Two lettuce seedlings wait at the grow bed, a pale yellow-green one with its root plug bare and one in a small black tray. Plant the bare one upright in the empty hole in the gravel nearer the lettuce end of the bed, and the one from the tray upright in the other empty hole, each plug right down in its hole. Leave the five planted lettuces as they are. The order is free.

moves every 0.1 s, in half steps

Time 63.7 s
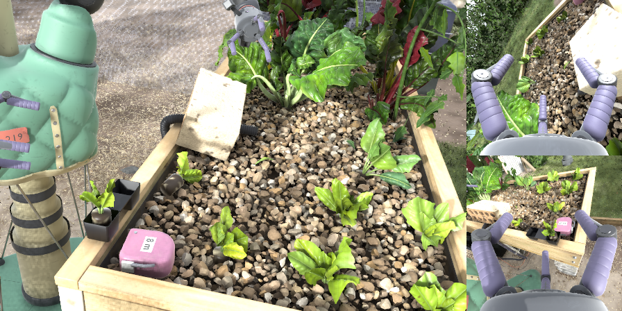C530 R426592409595524521527473408102e332506433 L523589546509529405405531500102e471501582

R498498500 L496496501500500500460
L488500486504504497460
L474508461509510495460
R496496501 L458516433519518489500
R496496501 L444522409524524486470
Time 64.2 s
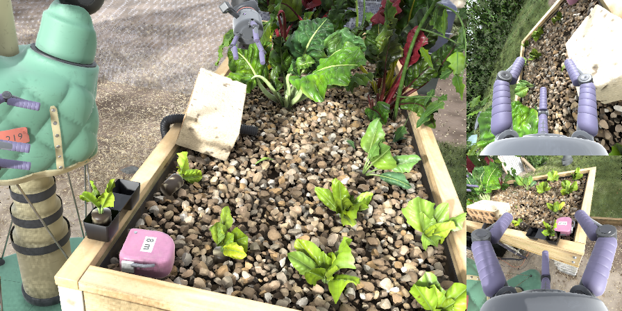C530 R427592409595524521527473408102e332507432 L520591540505534406406534507063e471499580

L436526394530528484500
L431528387530530484500
L429530387532530481500
L429530387532530481500
L429530387532530483500
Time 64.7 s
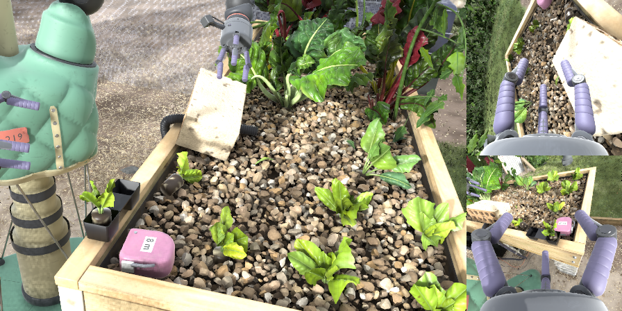C530 R426592409595524521527473408102e332506433 L508597520494551414414540530060e466492570

L429528385532532483500
L429528385532532483500
L431528387532532481500
L431528387532530481500
L431528387532530481500
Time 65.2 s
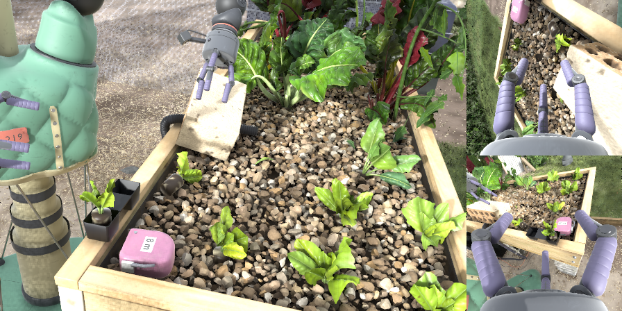C530 R426592408595524521527473408102e332506433 L494604495483571431429540558060e462487560

L431528387532530481500
L433530388530530482500
L441536399528528484500
L451542414526526484500
L462548435522522487500
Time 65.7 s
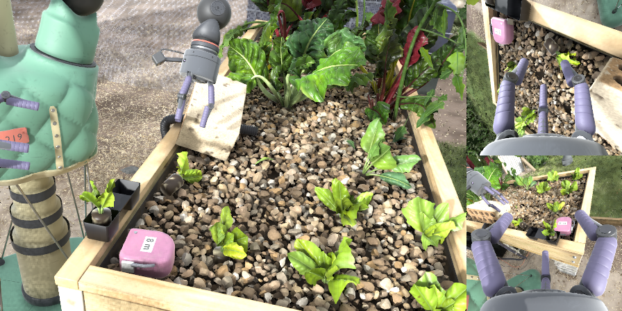C530 R426592408595524521527473408102e332506433 L482612475480585451447532578060e464488547

L473548451519518489500
L482538470513514492500
L489522483
L495508495
hold
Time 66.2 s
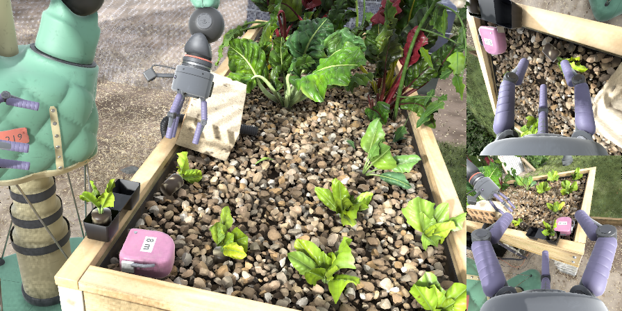C530 R426592408595524521527473408102e332506433 L479618470481589459454529584060e468491538

hold
hold
hold
hold
L496496503
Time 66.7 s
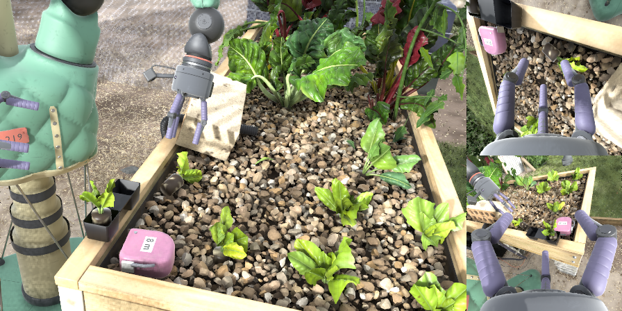C530 R426592408595524521527473408102e332506433 L479618470481589459454529584060e468491538

hold
hold
L498496502
hold
hold
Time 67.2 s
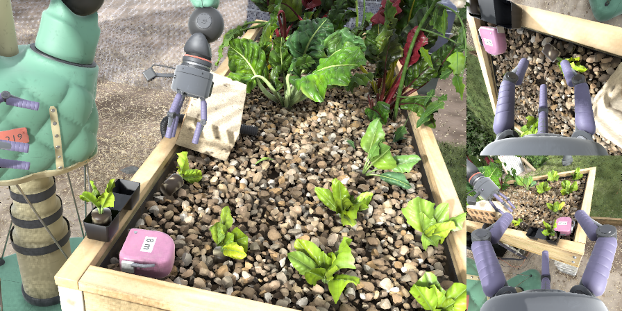C530 R426592408595524521527473408102e332506433 L479618470481589459454529584060e468491539

L498516500498500500500
L498538498496498503500
L498560498495498505500
L497568496495498507500
L497572494493498507500
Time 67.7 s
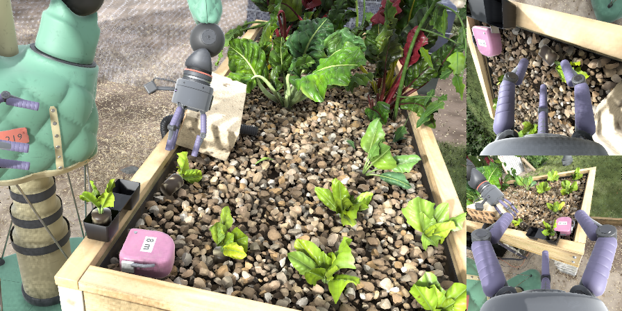C530 R426592408595524521527473408102e332506433 L479627469479588457453530583060e472496536

L495572493
L492568487495498505500
L487562482
L489552479498500500500
L489540481
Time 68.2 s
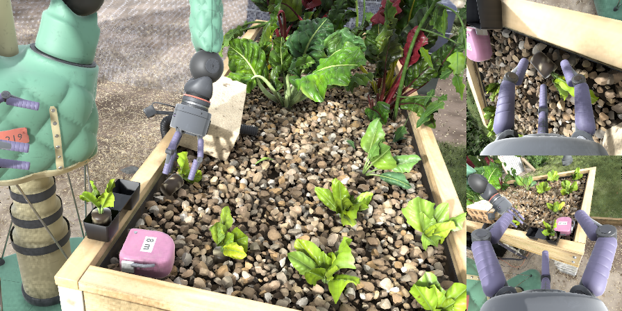C530 R426592408595524521527473408102e332506433 L477640466476586454452530582060e478508531

L492524487
hold
hold
hold
hold
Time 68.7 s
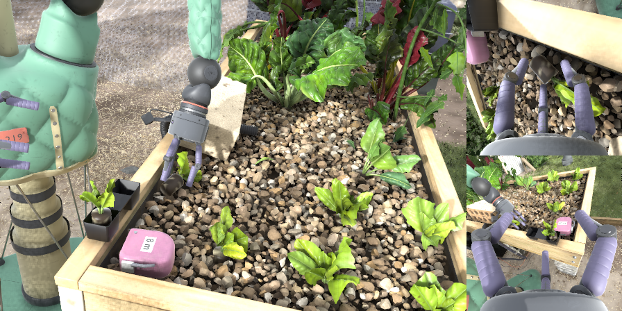C530 R426592408595524521527473408102e332506433 L477642465477586454452531582060e478511529

hold
hold
L498496502500500500470
hold
hold
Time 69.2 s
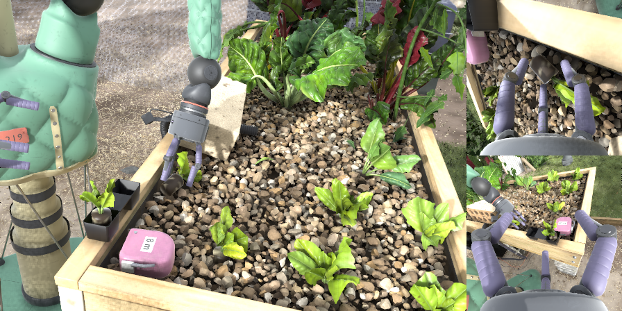C530 R426592408595524521527473408102e332506433 L477642465477586454452531582060e478511529

hold
hold
hold
hold
hold
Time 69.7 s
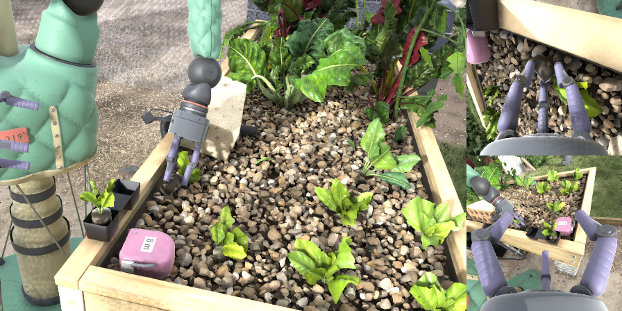C530 R426592408595524521527473408102e332506433 L477642465477586454452531582038e478511529

L498490500
L498472500
L498454502503502495500
L498444502510506488500
L501446504516508482500
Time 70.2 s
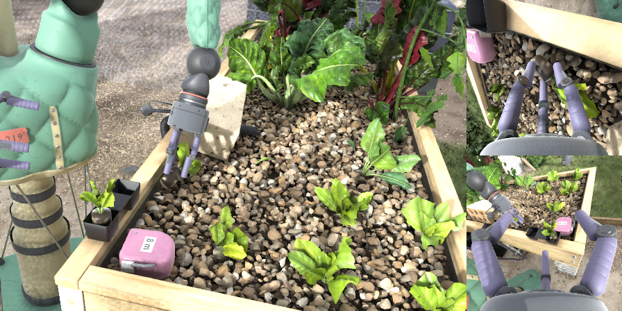C530 R426592408595524521527473408102e332506433 L477637465478587456453530583035e477506530

L502456502517510479500
L504464501515510480500
L504468501515508480500
L506472499513508480500
L512476496515508480500
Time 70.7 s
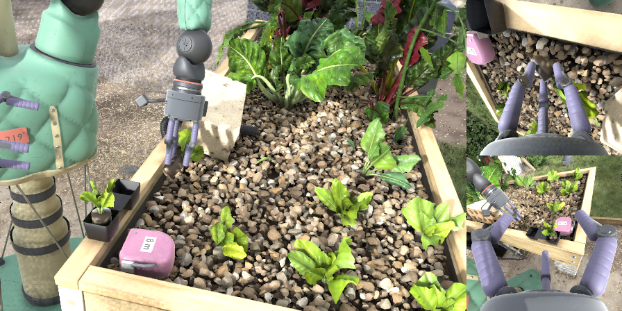C530 R426592408595524521527473408102e332506433 L478630465489594468463526589034e473497528

L518480495515510480500
L525486494517510477500
L539490490520512473500
L549496487524514468500
L558500483527514464500
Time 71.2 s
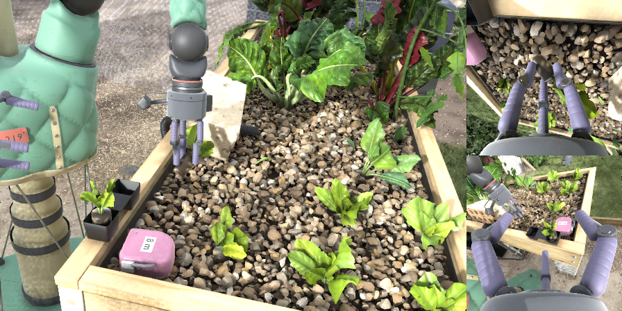C530 R426592408595524521527473408102e332506433 L484628463502598480475519595034e470496524

L564502483529516461500
L566502480529516461500
L566500480529516461500
L564500481529516461500
L564500481529516461500
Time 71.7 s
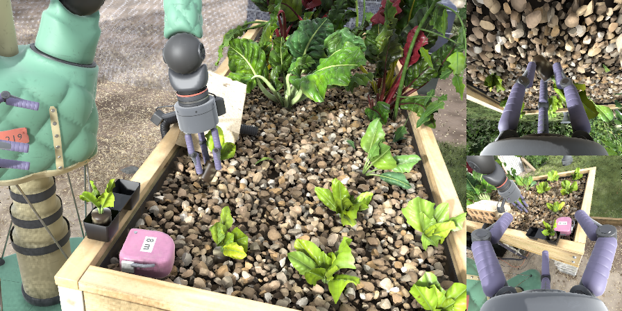C530 R426592408595524521527473408102e332506433 L496629459525597498488505599034e468501515

L562502481529518461500
L562502481529518461500
L562502481529518461500
L562500481529516461500
L562502481529516461500
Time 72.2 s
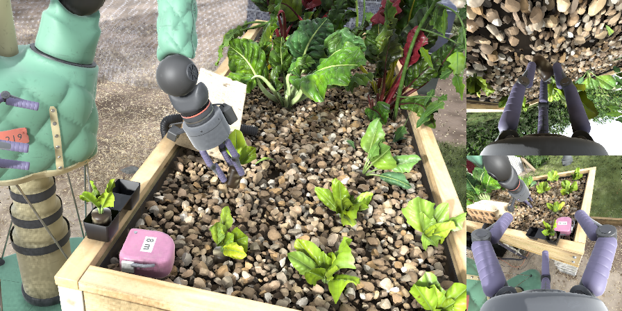C530 R426592408595524521527473408102e332506433 L509630455549586511499488599034e468509505

L556504482529516461500
L547514487529518461500
L533524491527516464500
L518532497526516468500
L508536499520512473500
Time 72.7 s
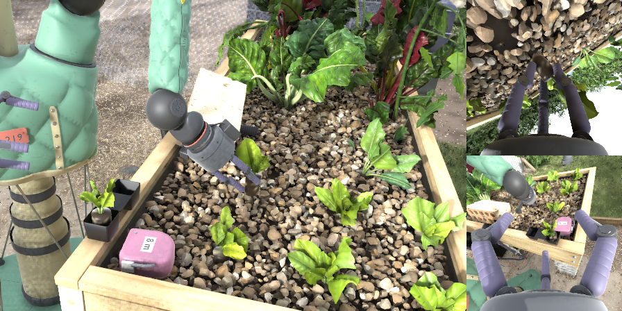C530 R426592408595524521527473408102e332506433 L517633452568571519504471596034e467521495

L502536502515510480500
L500532502510506486500
Le507530477
L498510502
L498502502
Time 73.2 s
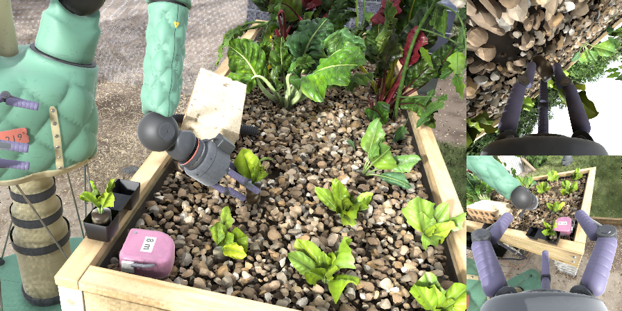C530 R426592408595524521527473408102e332506433 L517639452576562520505464593034e468528489

hold
hold
hold
L500498502498500502500
L500502500495500507500
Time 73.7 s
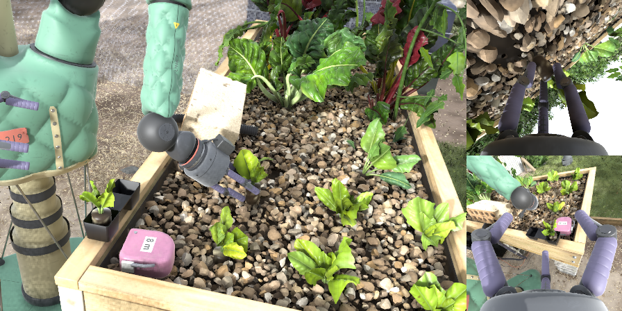C530 R426592408595524521527473408102e332506433 L517639452575562520505464593034e468528489

L500506500491500509500
L498508502
L498508502
L498508502
L498506502
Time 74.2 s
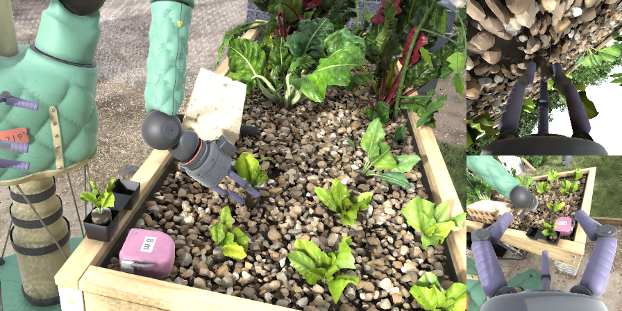C530 R426592408595524521527473408102e332506433 L517641452573566518506467594034e469528490

L498506502
L500506502
L498496502
hold
hold
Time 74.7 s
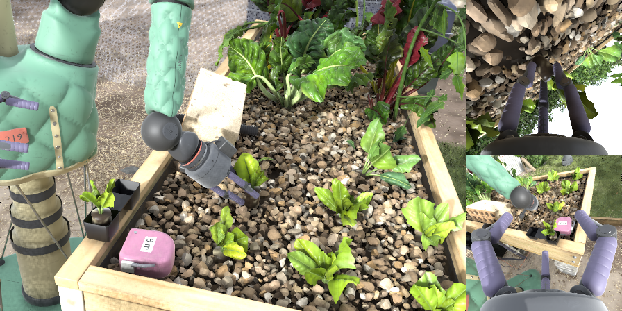C530 R426592408595524521527473408102e332506433 L517642452573566518506467594034e469528490

hold
hold
hold
L500496500500500500530
hold
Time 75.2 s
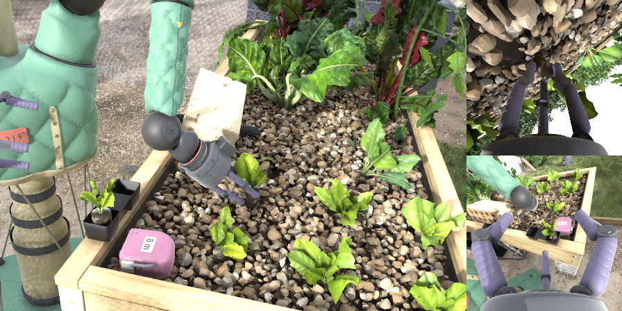C530 R426592408595524521527473408102e332506433 L517642452573566518506467594033e469528490

hold
L500498502
hold
hold
L494492501
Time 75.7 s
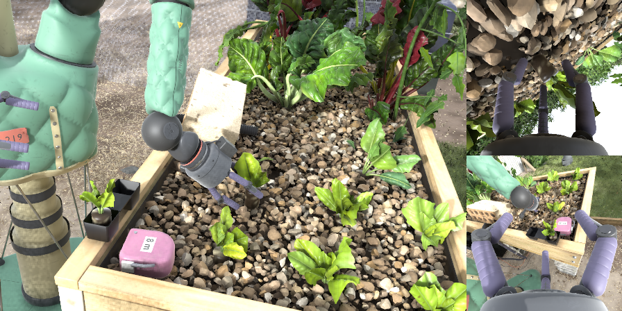C530 R426592408595524521527473408102e332506433 L517642452573566518506467594064e469528490

L477478497
L463462493498500502500
L450452489497496507500
L446450490494490511500
L450452489488484518500
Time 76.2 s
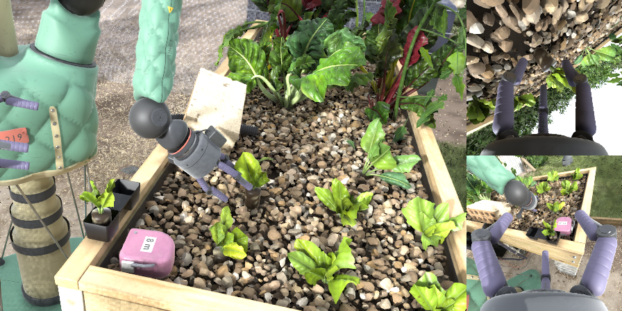C530 R426592408595524521527473408102e332506433 L510635451570569519505469595064e465522490

L456454492485478522500
L467452495482474527500
L473446496480472529500
L479440497478472531500
L484438498478472531500
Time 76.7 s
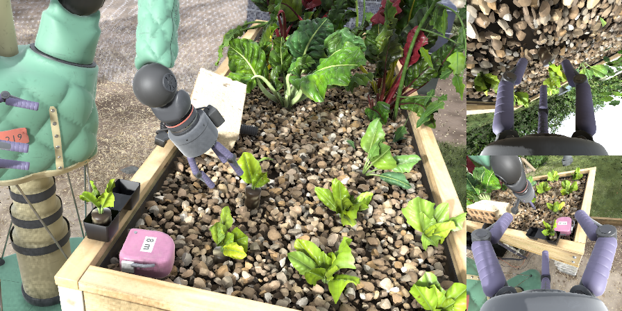C530 R426592408595524521527473408102e332506433 L503625449553583520493481598064e463511495

L494440501478470531500
L503448506479470533500
L516456510479470533500
L526462514479470533500
L537472519479470533500
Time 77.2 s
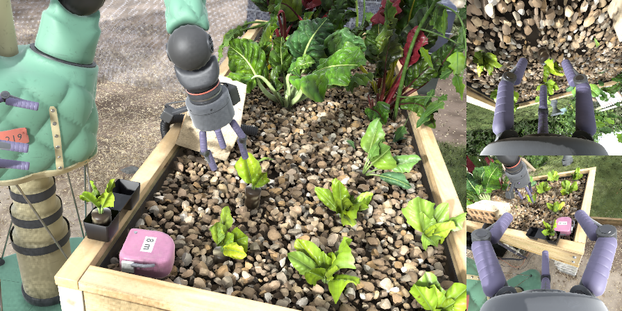C530 R426592408595524521527473408102e332506433 L505617450532593516478491597064e466503505

L546476522478470531500
L552480525476470532500
L552482525478472529500
L550484523480474527500
L541486518483478525500
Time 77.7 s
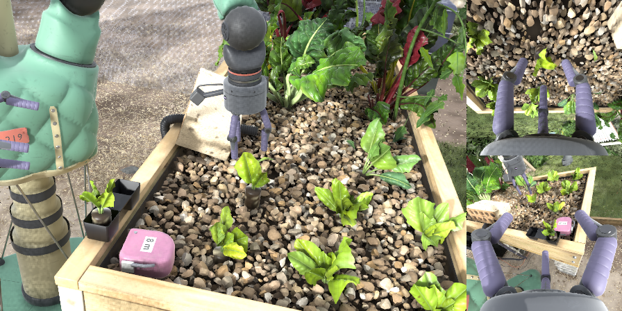C530 R426592408595524521527473408102e332506433 L514614454509599506460498592064e473503513

L532494513486482518500
L522498511490488514500
hold
hold
hold
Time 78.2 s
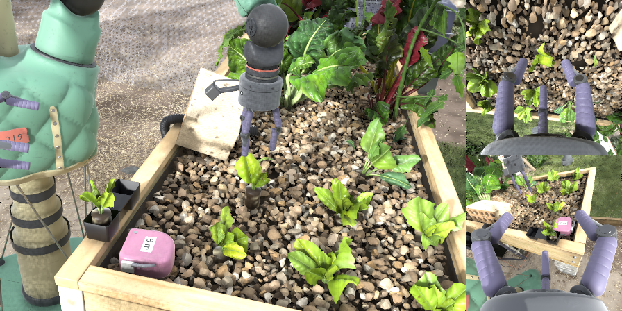C530 R426592408595524521527473408102e332506433 L519614456500600500453500588064e476504516

hold
L498522500500506500500
L498548500500512498500
L498574502
L498584502500508498500
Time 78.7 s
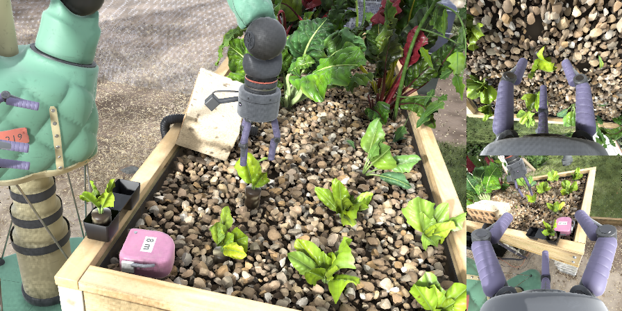C530 R426592408595524521527473408102e332506433 L519621456500600500457500590064e478507515

L498588502
L498586502500502500500
L498576502
L498562502
L498538500
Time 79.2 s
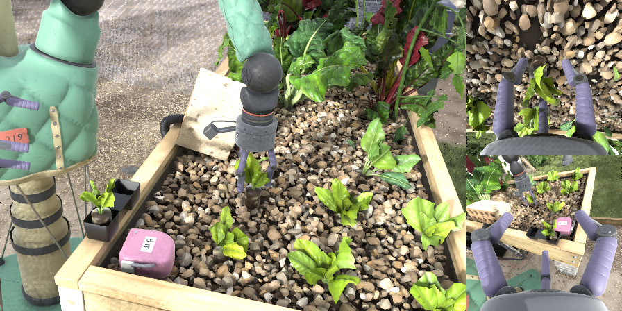C530 R426592408595524521527473408102e332506433 L519637456500600500458500591064e482517511

hold
hold
hold
L498498502
hold
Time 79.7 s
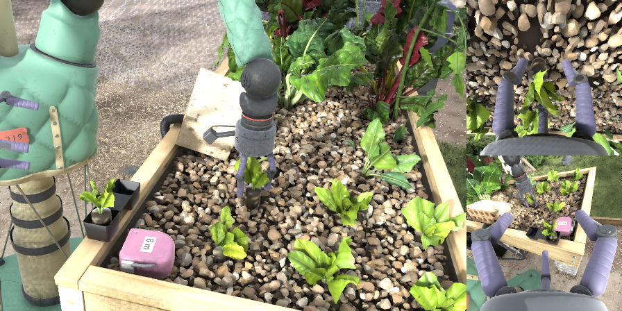C530 R426592408595524521527473408102e332506433 L519639456500600500458500591064e482519510

L498498502500500500467
hold
hold
hold
hold
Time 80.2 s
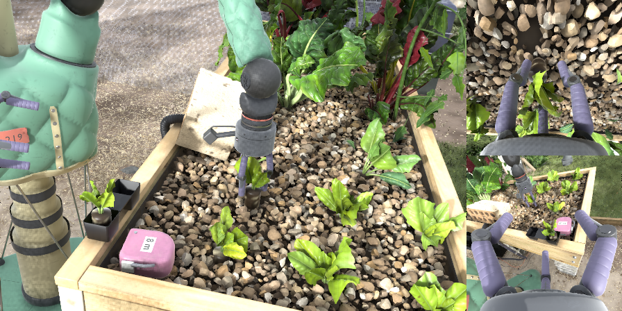C530 R426592408595524521527473408102e332506433 L519639456500600500458500591042e482519510

hold
L498496500
hold
hold
hold
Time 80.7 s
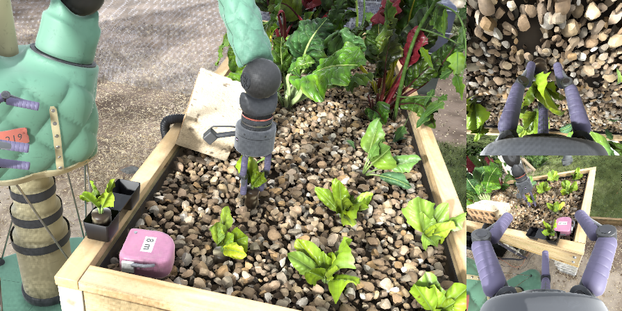C530 R426592408595524521527473408102e332506433 L519639456500600500458500591036e482519510

hold
hold
L498496502500500500506
hold
L498494502
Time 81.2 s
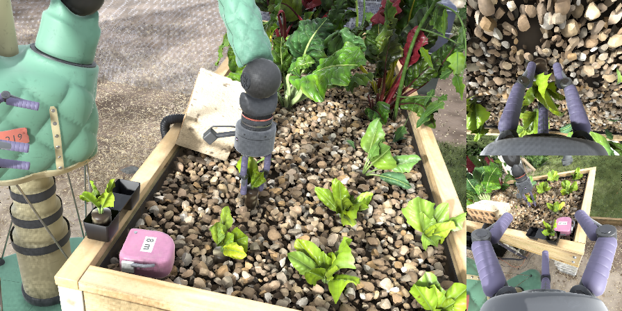C530 R426592408595524521527473408102e332506433 L519639456500600500458500591034e482519510

L498480500500504500500
L494468499500506498500
L481462495500510498500
L464468491500514500500
L450478487500514500500
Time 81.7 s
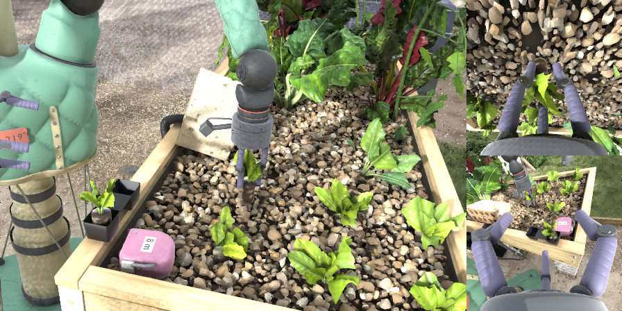C530 R426592408595524521527473408102e332506433 L516634455500600500463500593034e481515511

L445490486500514500500
L452504487500512500500
L460512490
L475512494
hold
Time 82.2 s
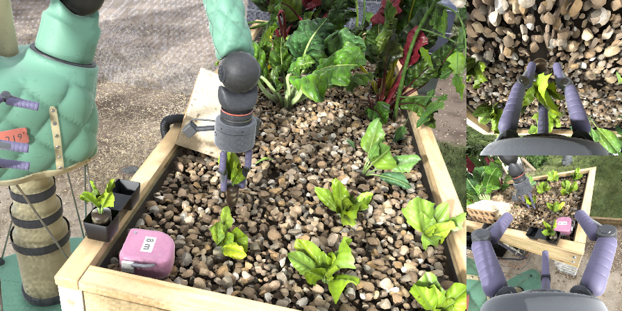C530 R426592408595524521527473408102e332506433 L508635453500600500469500595034e478513509

L494502501500502500500
hold
hold
hold
L498498500
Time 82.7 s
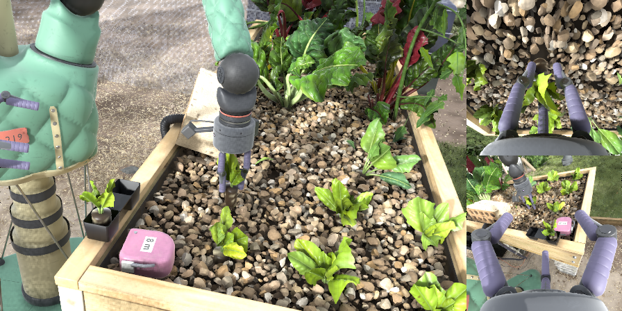C530 R426592408595524521527473408102e332506433 L508636453500600500470500595034e478514509

L498502500
L496508501498500500500
L496510501
L496512503
L498512502
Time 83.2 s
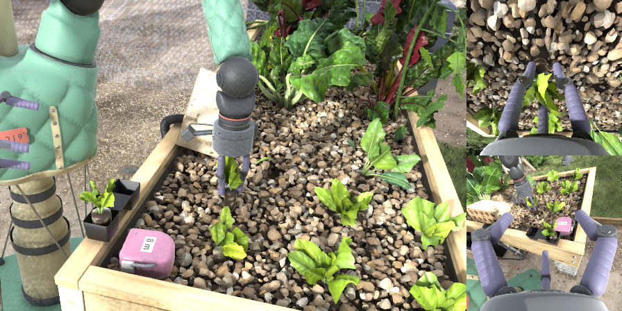C530 R426592408595524521527473408102e332506433 L507638453500600500470500595034e478515508

L498512502
L500514502
L498514502
L498512502
L498512500
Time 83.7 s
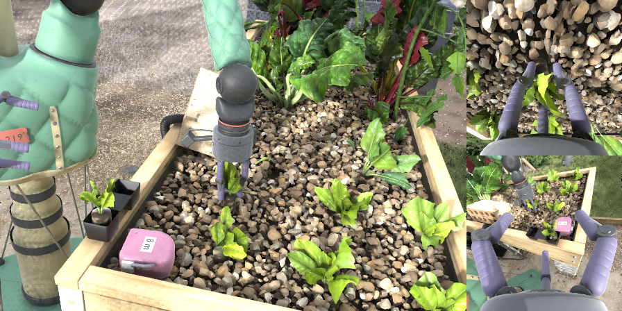C530 R426592408595524521527473408102e332506433 L507641453500600500470500595034e479517508

L500512500
L500512500
L498512502
L498512502
L496512503
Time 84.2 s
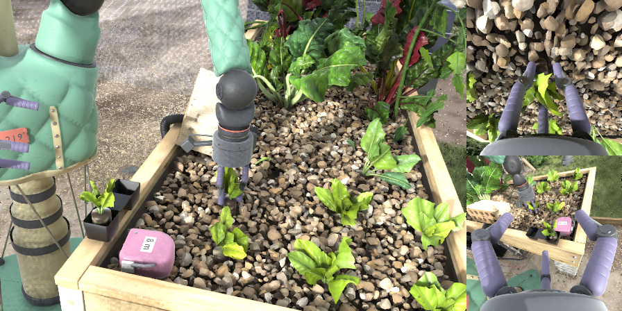C530 R426592408595524521527473408102e332506433 L507644453500600500470500595034e480519507

L498512500
L498512500
L498512500
L498512502
L498514502
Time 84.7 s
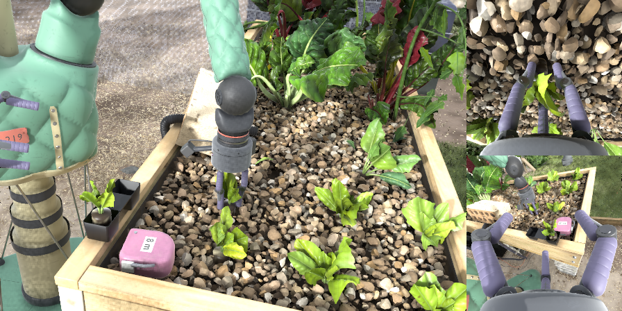C530 R426592408595524521527473408102e332506433 L507647453500600500470500595034e480521506

L498514502
L498512500
L498496500
hold
hold
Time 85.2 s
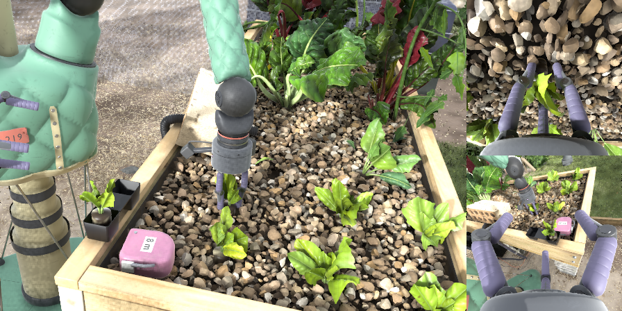C530 R426592408595524521527473408102e332506433 L507648453500600500470500595034e481522506

hold
L498496502
hold
L500496502500500500526
hold
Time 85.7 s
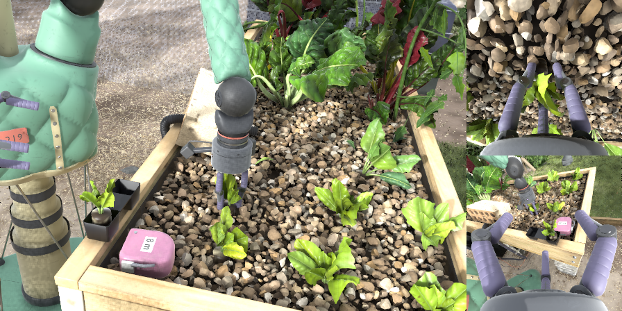C530 R426592408595524521527473408102e332506433 L507648453500600500470500595034e480522506

hold
hold
hold
hold
hold
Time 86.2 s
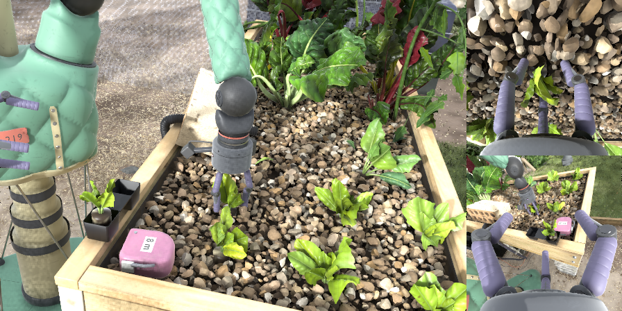C530 R426592408595524521527473408102e332506433 L507648453500600500470500595060e481522506

hold
L498488502
L498466502
L498436500
L498408500
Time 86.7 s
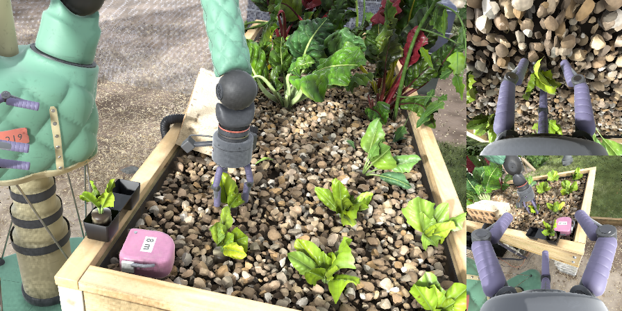C530 R426592408595524521527473408102e332506433 L508642453500600500470500595060e480519507

L498390500500502500500
L498382502500508500500
L498380502500518500500
L498380502500530502500
L494386499500540502500
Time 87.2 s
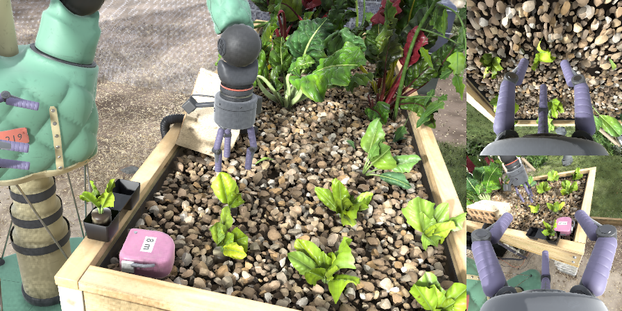C530 R426592408595524521527473408102e332506433 L507620453500600499480501598060e474506513

L487396494500546502500
L476412485502550500500
L460432474502550500500
L444452462500550500500
L426474450500550500500
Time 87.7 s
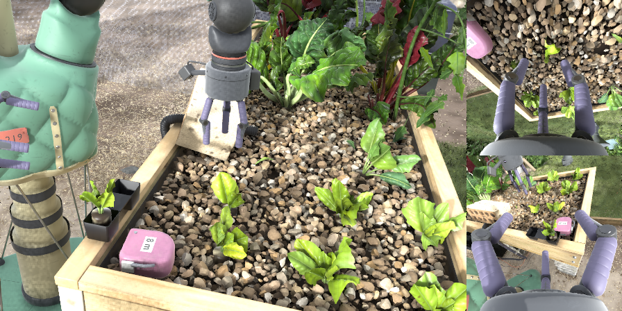C530 R426592408595524521527473408102e332506433 L502607449500600500509500600060e469498515

L415488444500550500500
L408498439500552500500
L406500437500550500500
L404500435500550500500
L404500435500550500500
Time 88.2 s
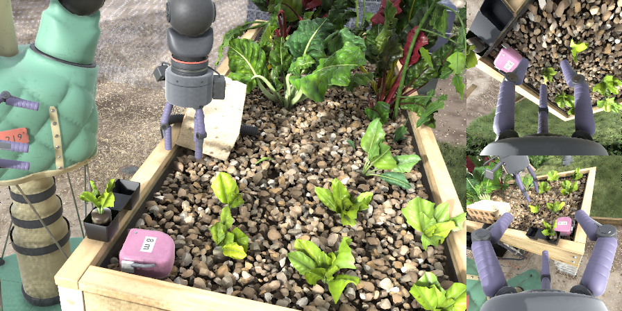C530 R426592408595524521527473408102e332506433 L484606436500600500545499589060e462497508

L404502435500550502500
L406500437498550502500
L406502437498550502500
L406500437498550500500
L404502437500550500500
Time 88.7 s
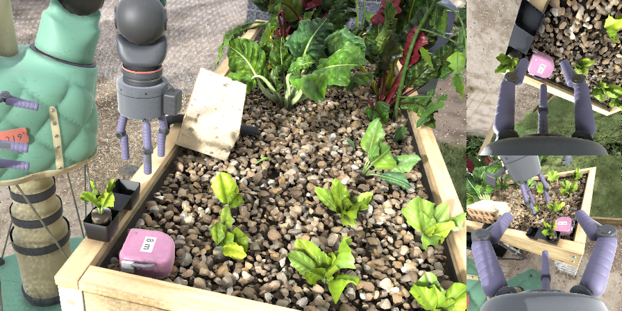C530 R426592408595524521527473408102e332506433 L465607423500600500572500569060e455498498

L408500439500550500500
L415500442500546500500
L424500448498540500500
L437500459498534500500
L453500470498526500500
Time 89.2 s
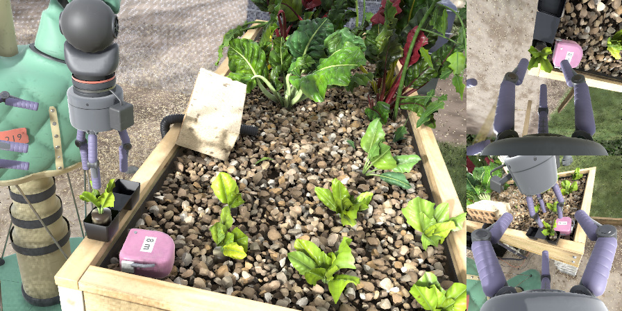C530 R426592408595524521527473408102e332506433 L451607413500600501588499548060e447501489

L471498482
hold
hold
hold
hold
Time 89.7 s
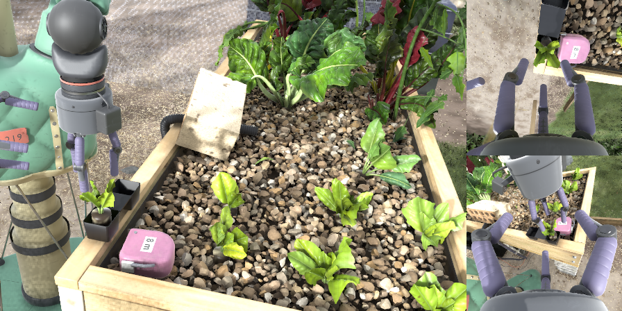C530 R426592408595524521527473408102e332506433 L447607411500600500591500541060e445502487

hold
hold
L503496504
hold
hold
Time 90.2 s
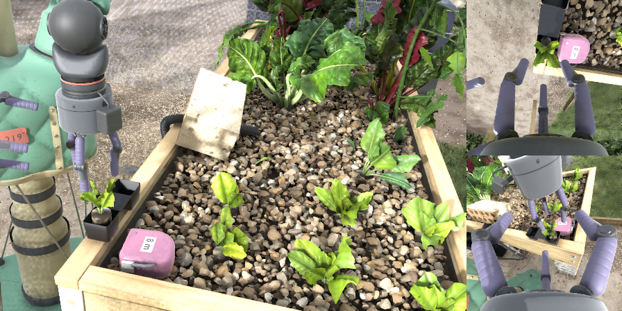C530 R426592408595524521527473408102e332506433 L447607411500600500591500541060e445502487

hold
L504518501500496500500
L506542501500494502500
L506564501
L504574501
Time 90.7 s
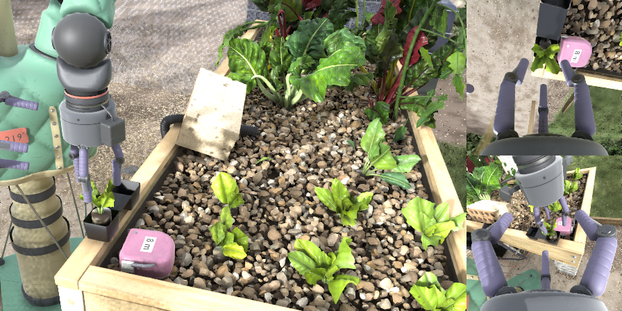C530 R426592408595524521527473408102e332506433 L448614410499600500590500544060e446505485

L503576504500498500500
L501576504
L499566504
L500552502
L500532502
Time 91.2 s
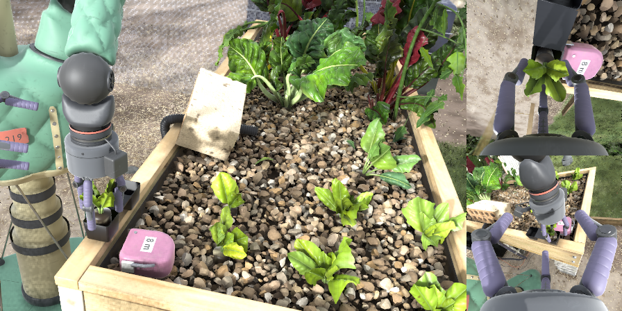C530 R426592408595524521527473408102e332506433 L448627411500600501590500544060e448512480

hold
hold
hold
hold
L501496504500500500471
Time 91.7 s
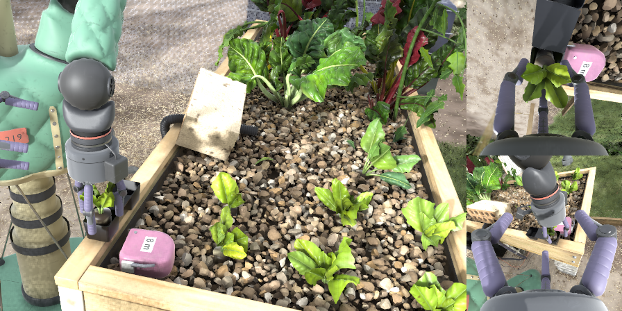C530 R426592408595524521527473408102e332506433 L448629411500600500590500544060e448514480

hold
hold
hold
hold
hold
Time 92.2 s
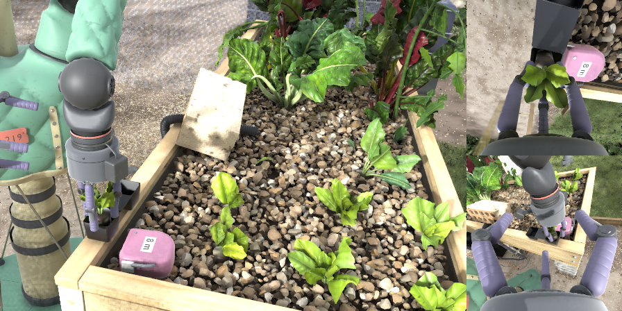C530 R426592408595524521527473408102e332506433 L448629411500600501590500544040e448513480

hold
hold
L500486502
L500468502
L500444502
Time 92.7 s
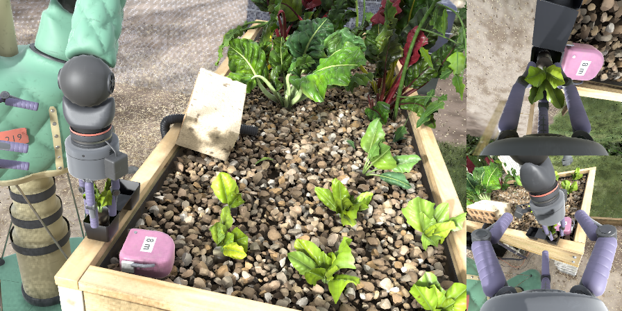C530 R426592408595524521527473408102e332506433 L448627411500600501590500544034e448513480

L498428502
L507418509
L524412523
L549426543500498500500
L577452570
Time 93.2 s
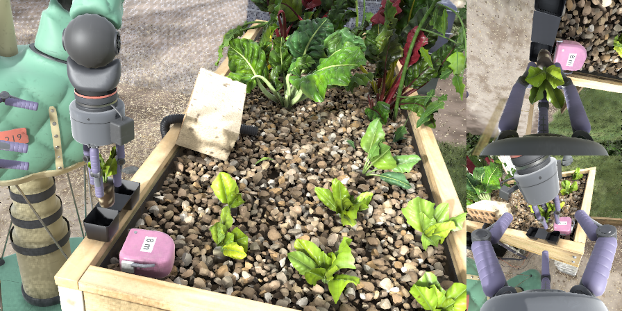C530 R426592408595524521527473408102e332506433 L451613413500600500590500544033e448504487

L600478587500496500500
L611496597
L616500600500496500500
L616504602
L614504603
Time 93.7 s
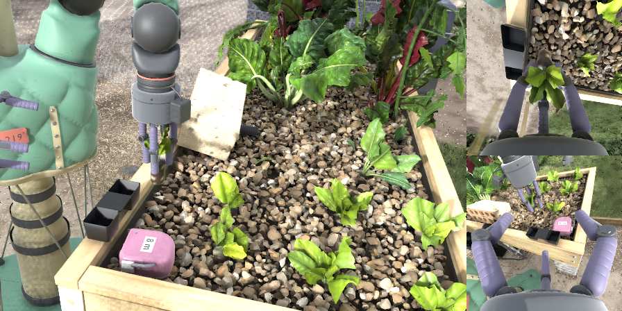C530 R426592408595524521527473408102e332506433 L474611432499600500589501546033e458499501

L614504601500498500500
L614502601
L616502600500496500500
L614502601
L614502601502496498500
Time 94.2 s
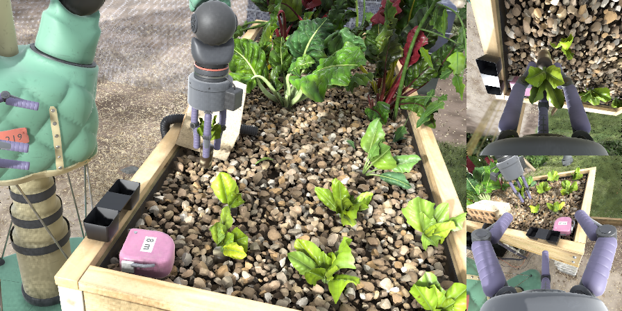C530 R426592408595524521527473408102e332506433 L494612449499600499588501548033e467498514

L614504601
L616502600
L616502600502498500500
L614502601500496500500
L614504601
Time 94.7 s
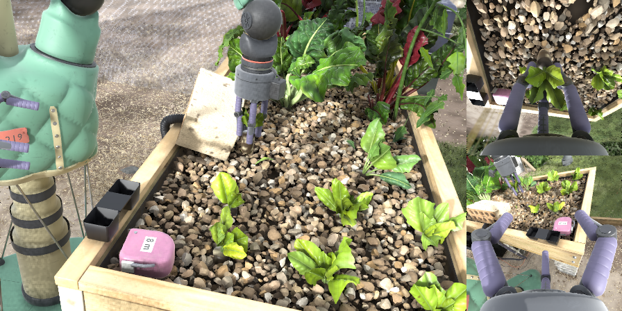C530 R426592408595524521527473408102e332506433 L517614468499600500587501549033e475500524

L614504601
L605520594502498498500
L588550580502498498500
L563576558502496498500
L535594533
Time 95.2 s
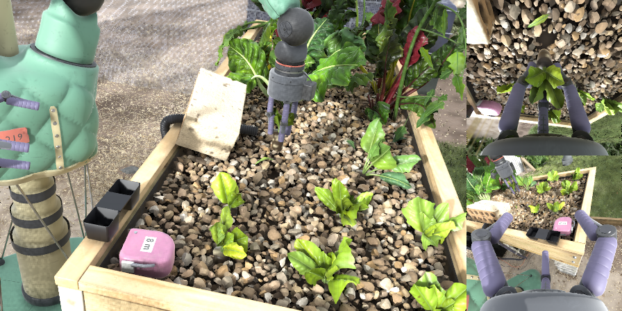C530 R426592409595524521527473408102e332506433 L537622486499600500586501551033e483507531

L514592514
L503578504
L498554502
L496530501
L496512501
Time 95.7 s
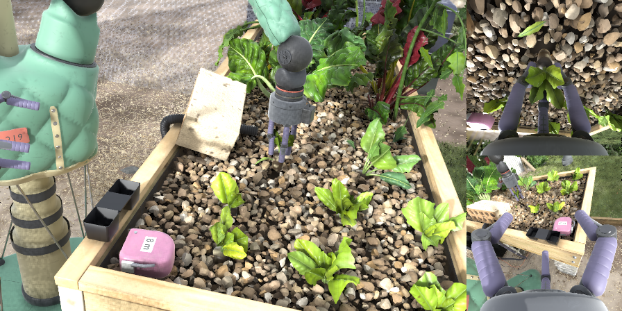C530 R426592409595524521527473408102e332506433 L539635487500600500586500552033e488516529

hold
hold
hold
hold
hold
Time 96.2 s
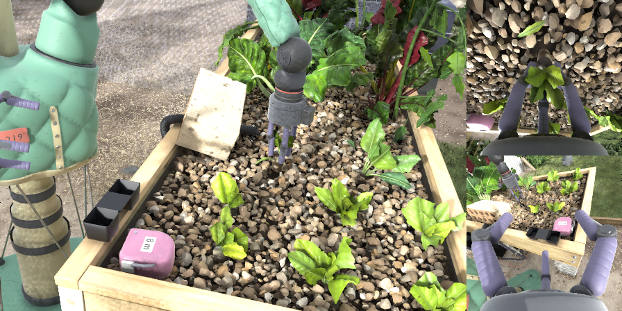C530 R426592408595524521527473408102e332506433 L539636487500600500586500552033e488516529

L496494499
hold
hold
hold
hold
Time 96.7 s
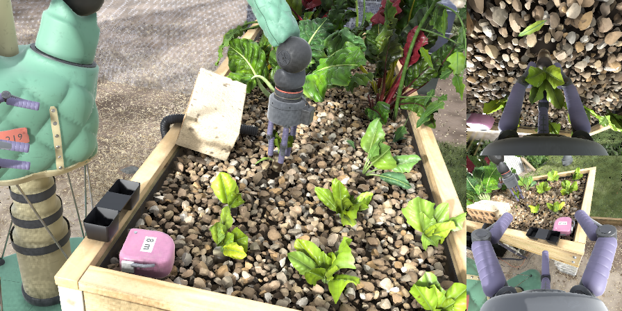C530 R426592408595524521527473408102e332506433 L538635487500600500586500552033e488516528

L498498500
L496504501500498502500
L496508499
L496512499
L498512500
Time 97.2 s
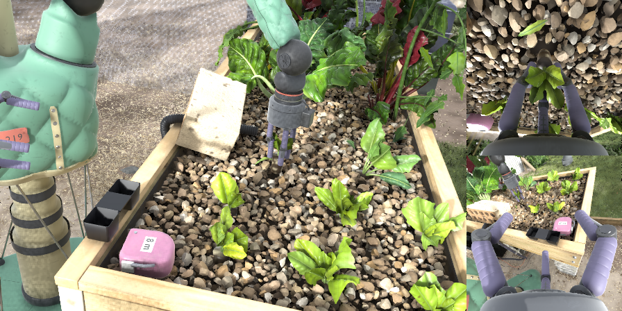C530 R426592408595524521527473408102e332506433 L538637486499600500585501552033e489517528

L498512500
L498512500
L498512500
L496512501
L496496501
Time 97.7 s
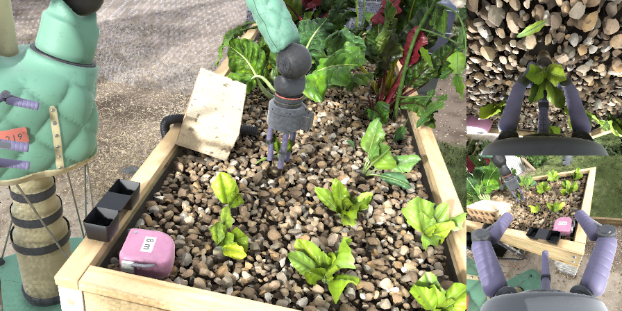C530 R426592409595524521527473408102e332506433 L538639486499600501585500553034e489519528

hold
hold
hold
hold
hold
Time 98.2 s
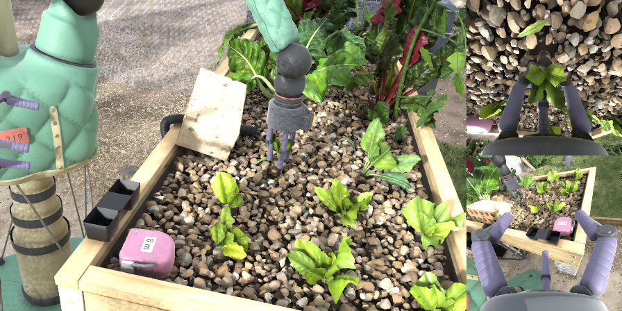C530 R426592408595524521527473408102e332506433 L538639486499600501585501552033e489518528

L498494502
L498492502
L499490504502500498500
L497492507506500497500
L497494507507500495500
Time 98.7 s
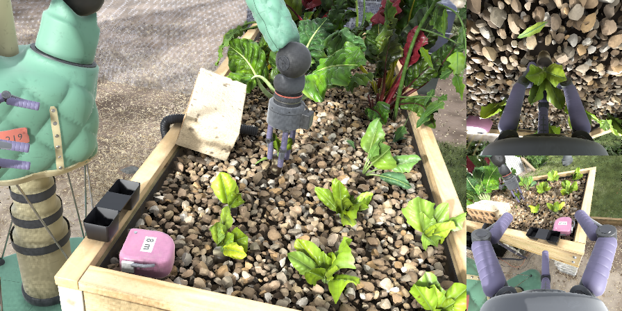C530 R426592409595524521527473408102e332506433 L538638487500600501585500553033e489518528

L497502505
L498506502
L498510502
L498512502
L496512503
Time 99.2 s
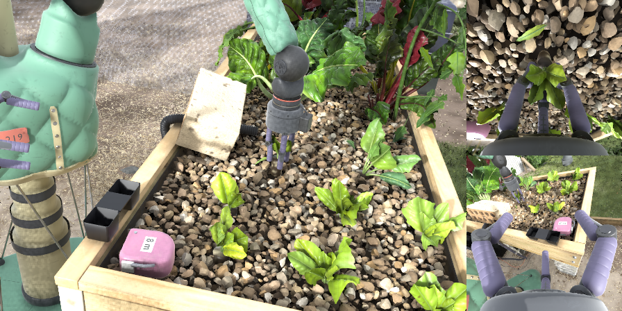C530 R426592408595524521527473408102e332506433 L538640487501600504585497552033e489519527

L496512501
L498512500
L498512500
L498512500
L498512500
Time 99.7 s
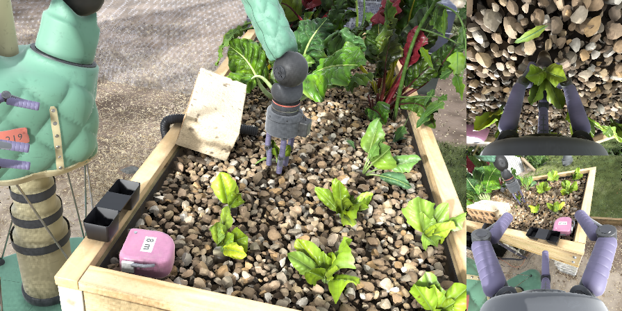C530 R426592408595524521527473408102e332506433 L538643487501600504585497552033e490521526

L498512500
L498512502
L498512502
L498512502
L498512500
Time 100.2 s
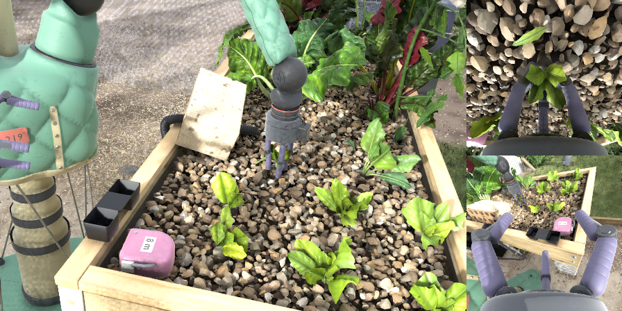C530 R426592409595524521527473408102e332506433 L538646487501600504585497552033e491523526

L498512500
L498512500
L496510501
L498496500
hold
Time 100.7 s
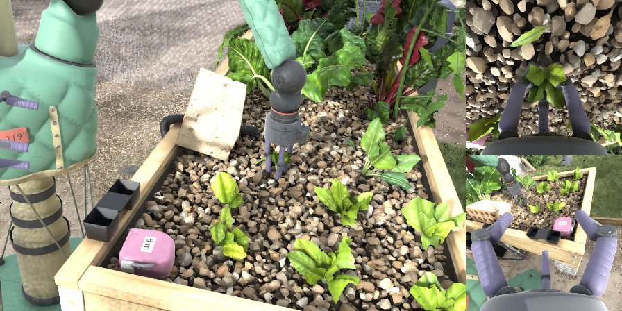C530 R426592409595524521527473408102e332506433 L538648487501600503585497552033e491524526

hold
hold
hold
hold
L496496503500500500526
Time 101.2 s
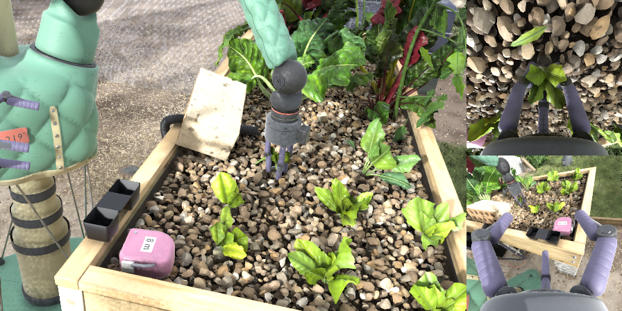C530 R426592408595524521527473408102e332506433 L538648487501600504585497552033e491524526

hold
hold
hold
hold
hold
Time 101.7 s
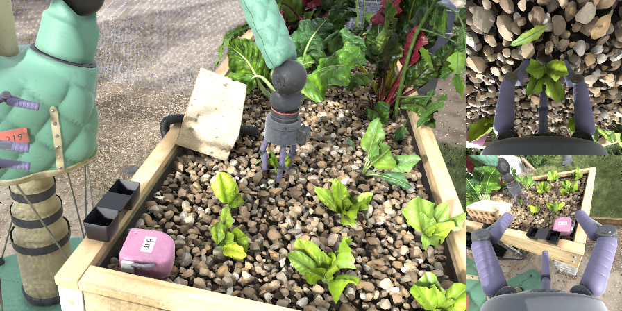C530 R426592408595524521527473408102e332506433 L538648487501600503585497553058e491524526

L496488503
L498468502
L498440502
L500410500
L498392500
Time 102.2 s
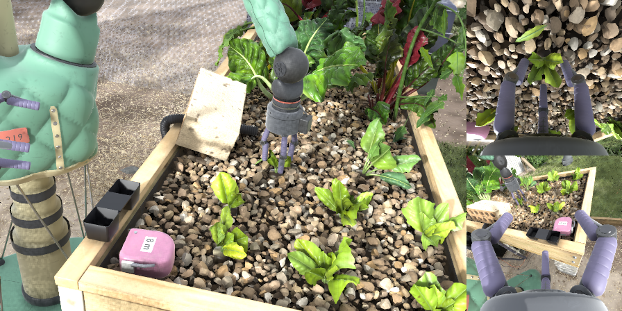C530 R426592409595524521527473408102e332506433 L538639487501600504585497553059e489519527

L494384501500500498500
L490388503497500492500
L489400506493500481500
L485412508487500469500
L483422509482500462500
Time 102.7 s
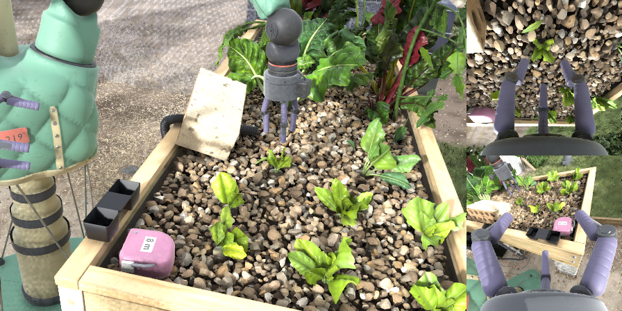C530 R426592408595524521527473408102e332506433 L537620488512599500584490553059e481504533

L479426509480500458500
L479428509478500457500
L477428507478502457500
L477430507480502458500
L477434507480502460500
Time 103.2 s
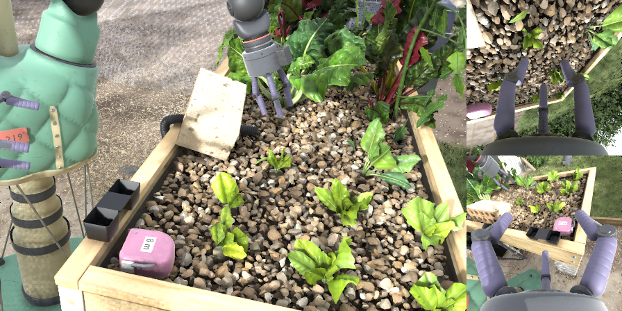C530 R426592408595524521527473408102e332506433 L534606490540591486579474555059e466492543

L479442505483500466500
L482454505486500472500
L488470504
L494484503495500491500
hold
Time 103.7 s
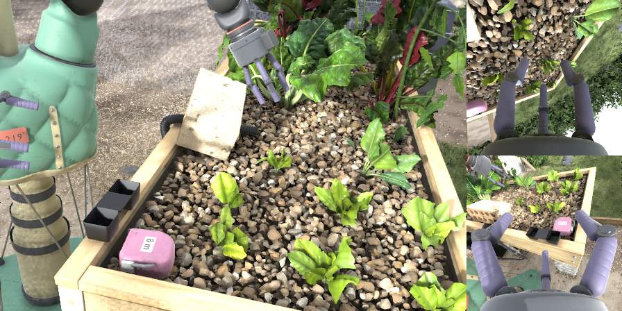C530 R426592408595524521527473408102e332506433 L531599490553582480575466557059e454490550

hold
hold
hold
hold
hold
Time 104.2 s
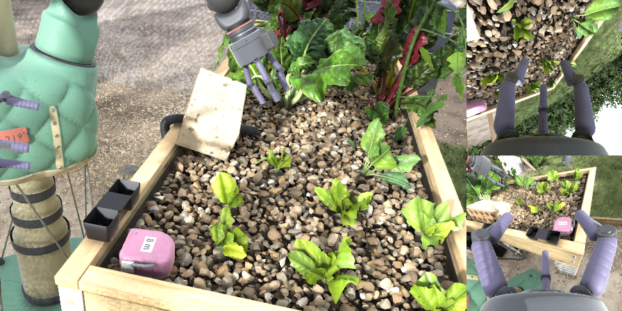C530 R426592408595524521527473408102e332506433 L531599490553582479575466557059e453490550

hold
hold
L498496502
hold
hold
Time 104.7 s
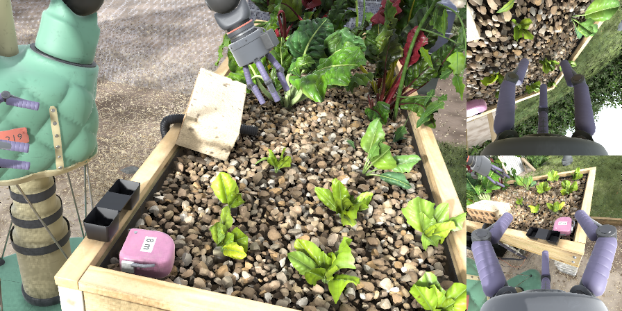C530 R426592408595524521527473408102e332506433 L531599491553582479575466557059e453490550

hold
hold
hold
hold
hold
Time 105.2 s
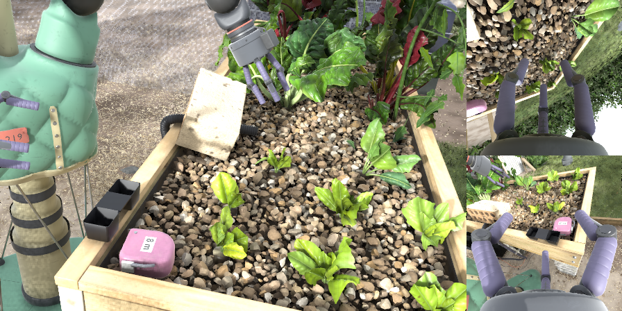C530 R426592408595524521527473408102e332506433 L531599491553582479575466557059e453490550

hold
hold
hold
hold
hold
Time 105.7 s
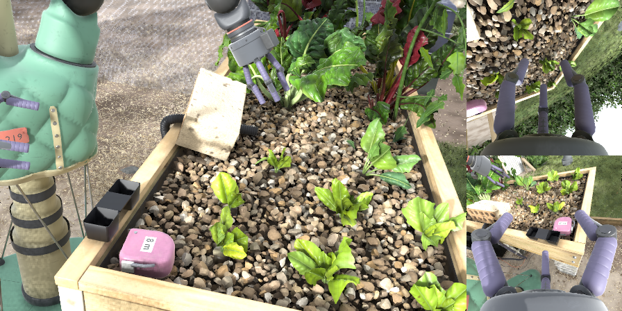C530 R426592408595524521527473408102e332506433 L531599491553582479575466557059e453490550

done
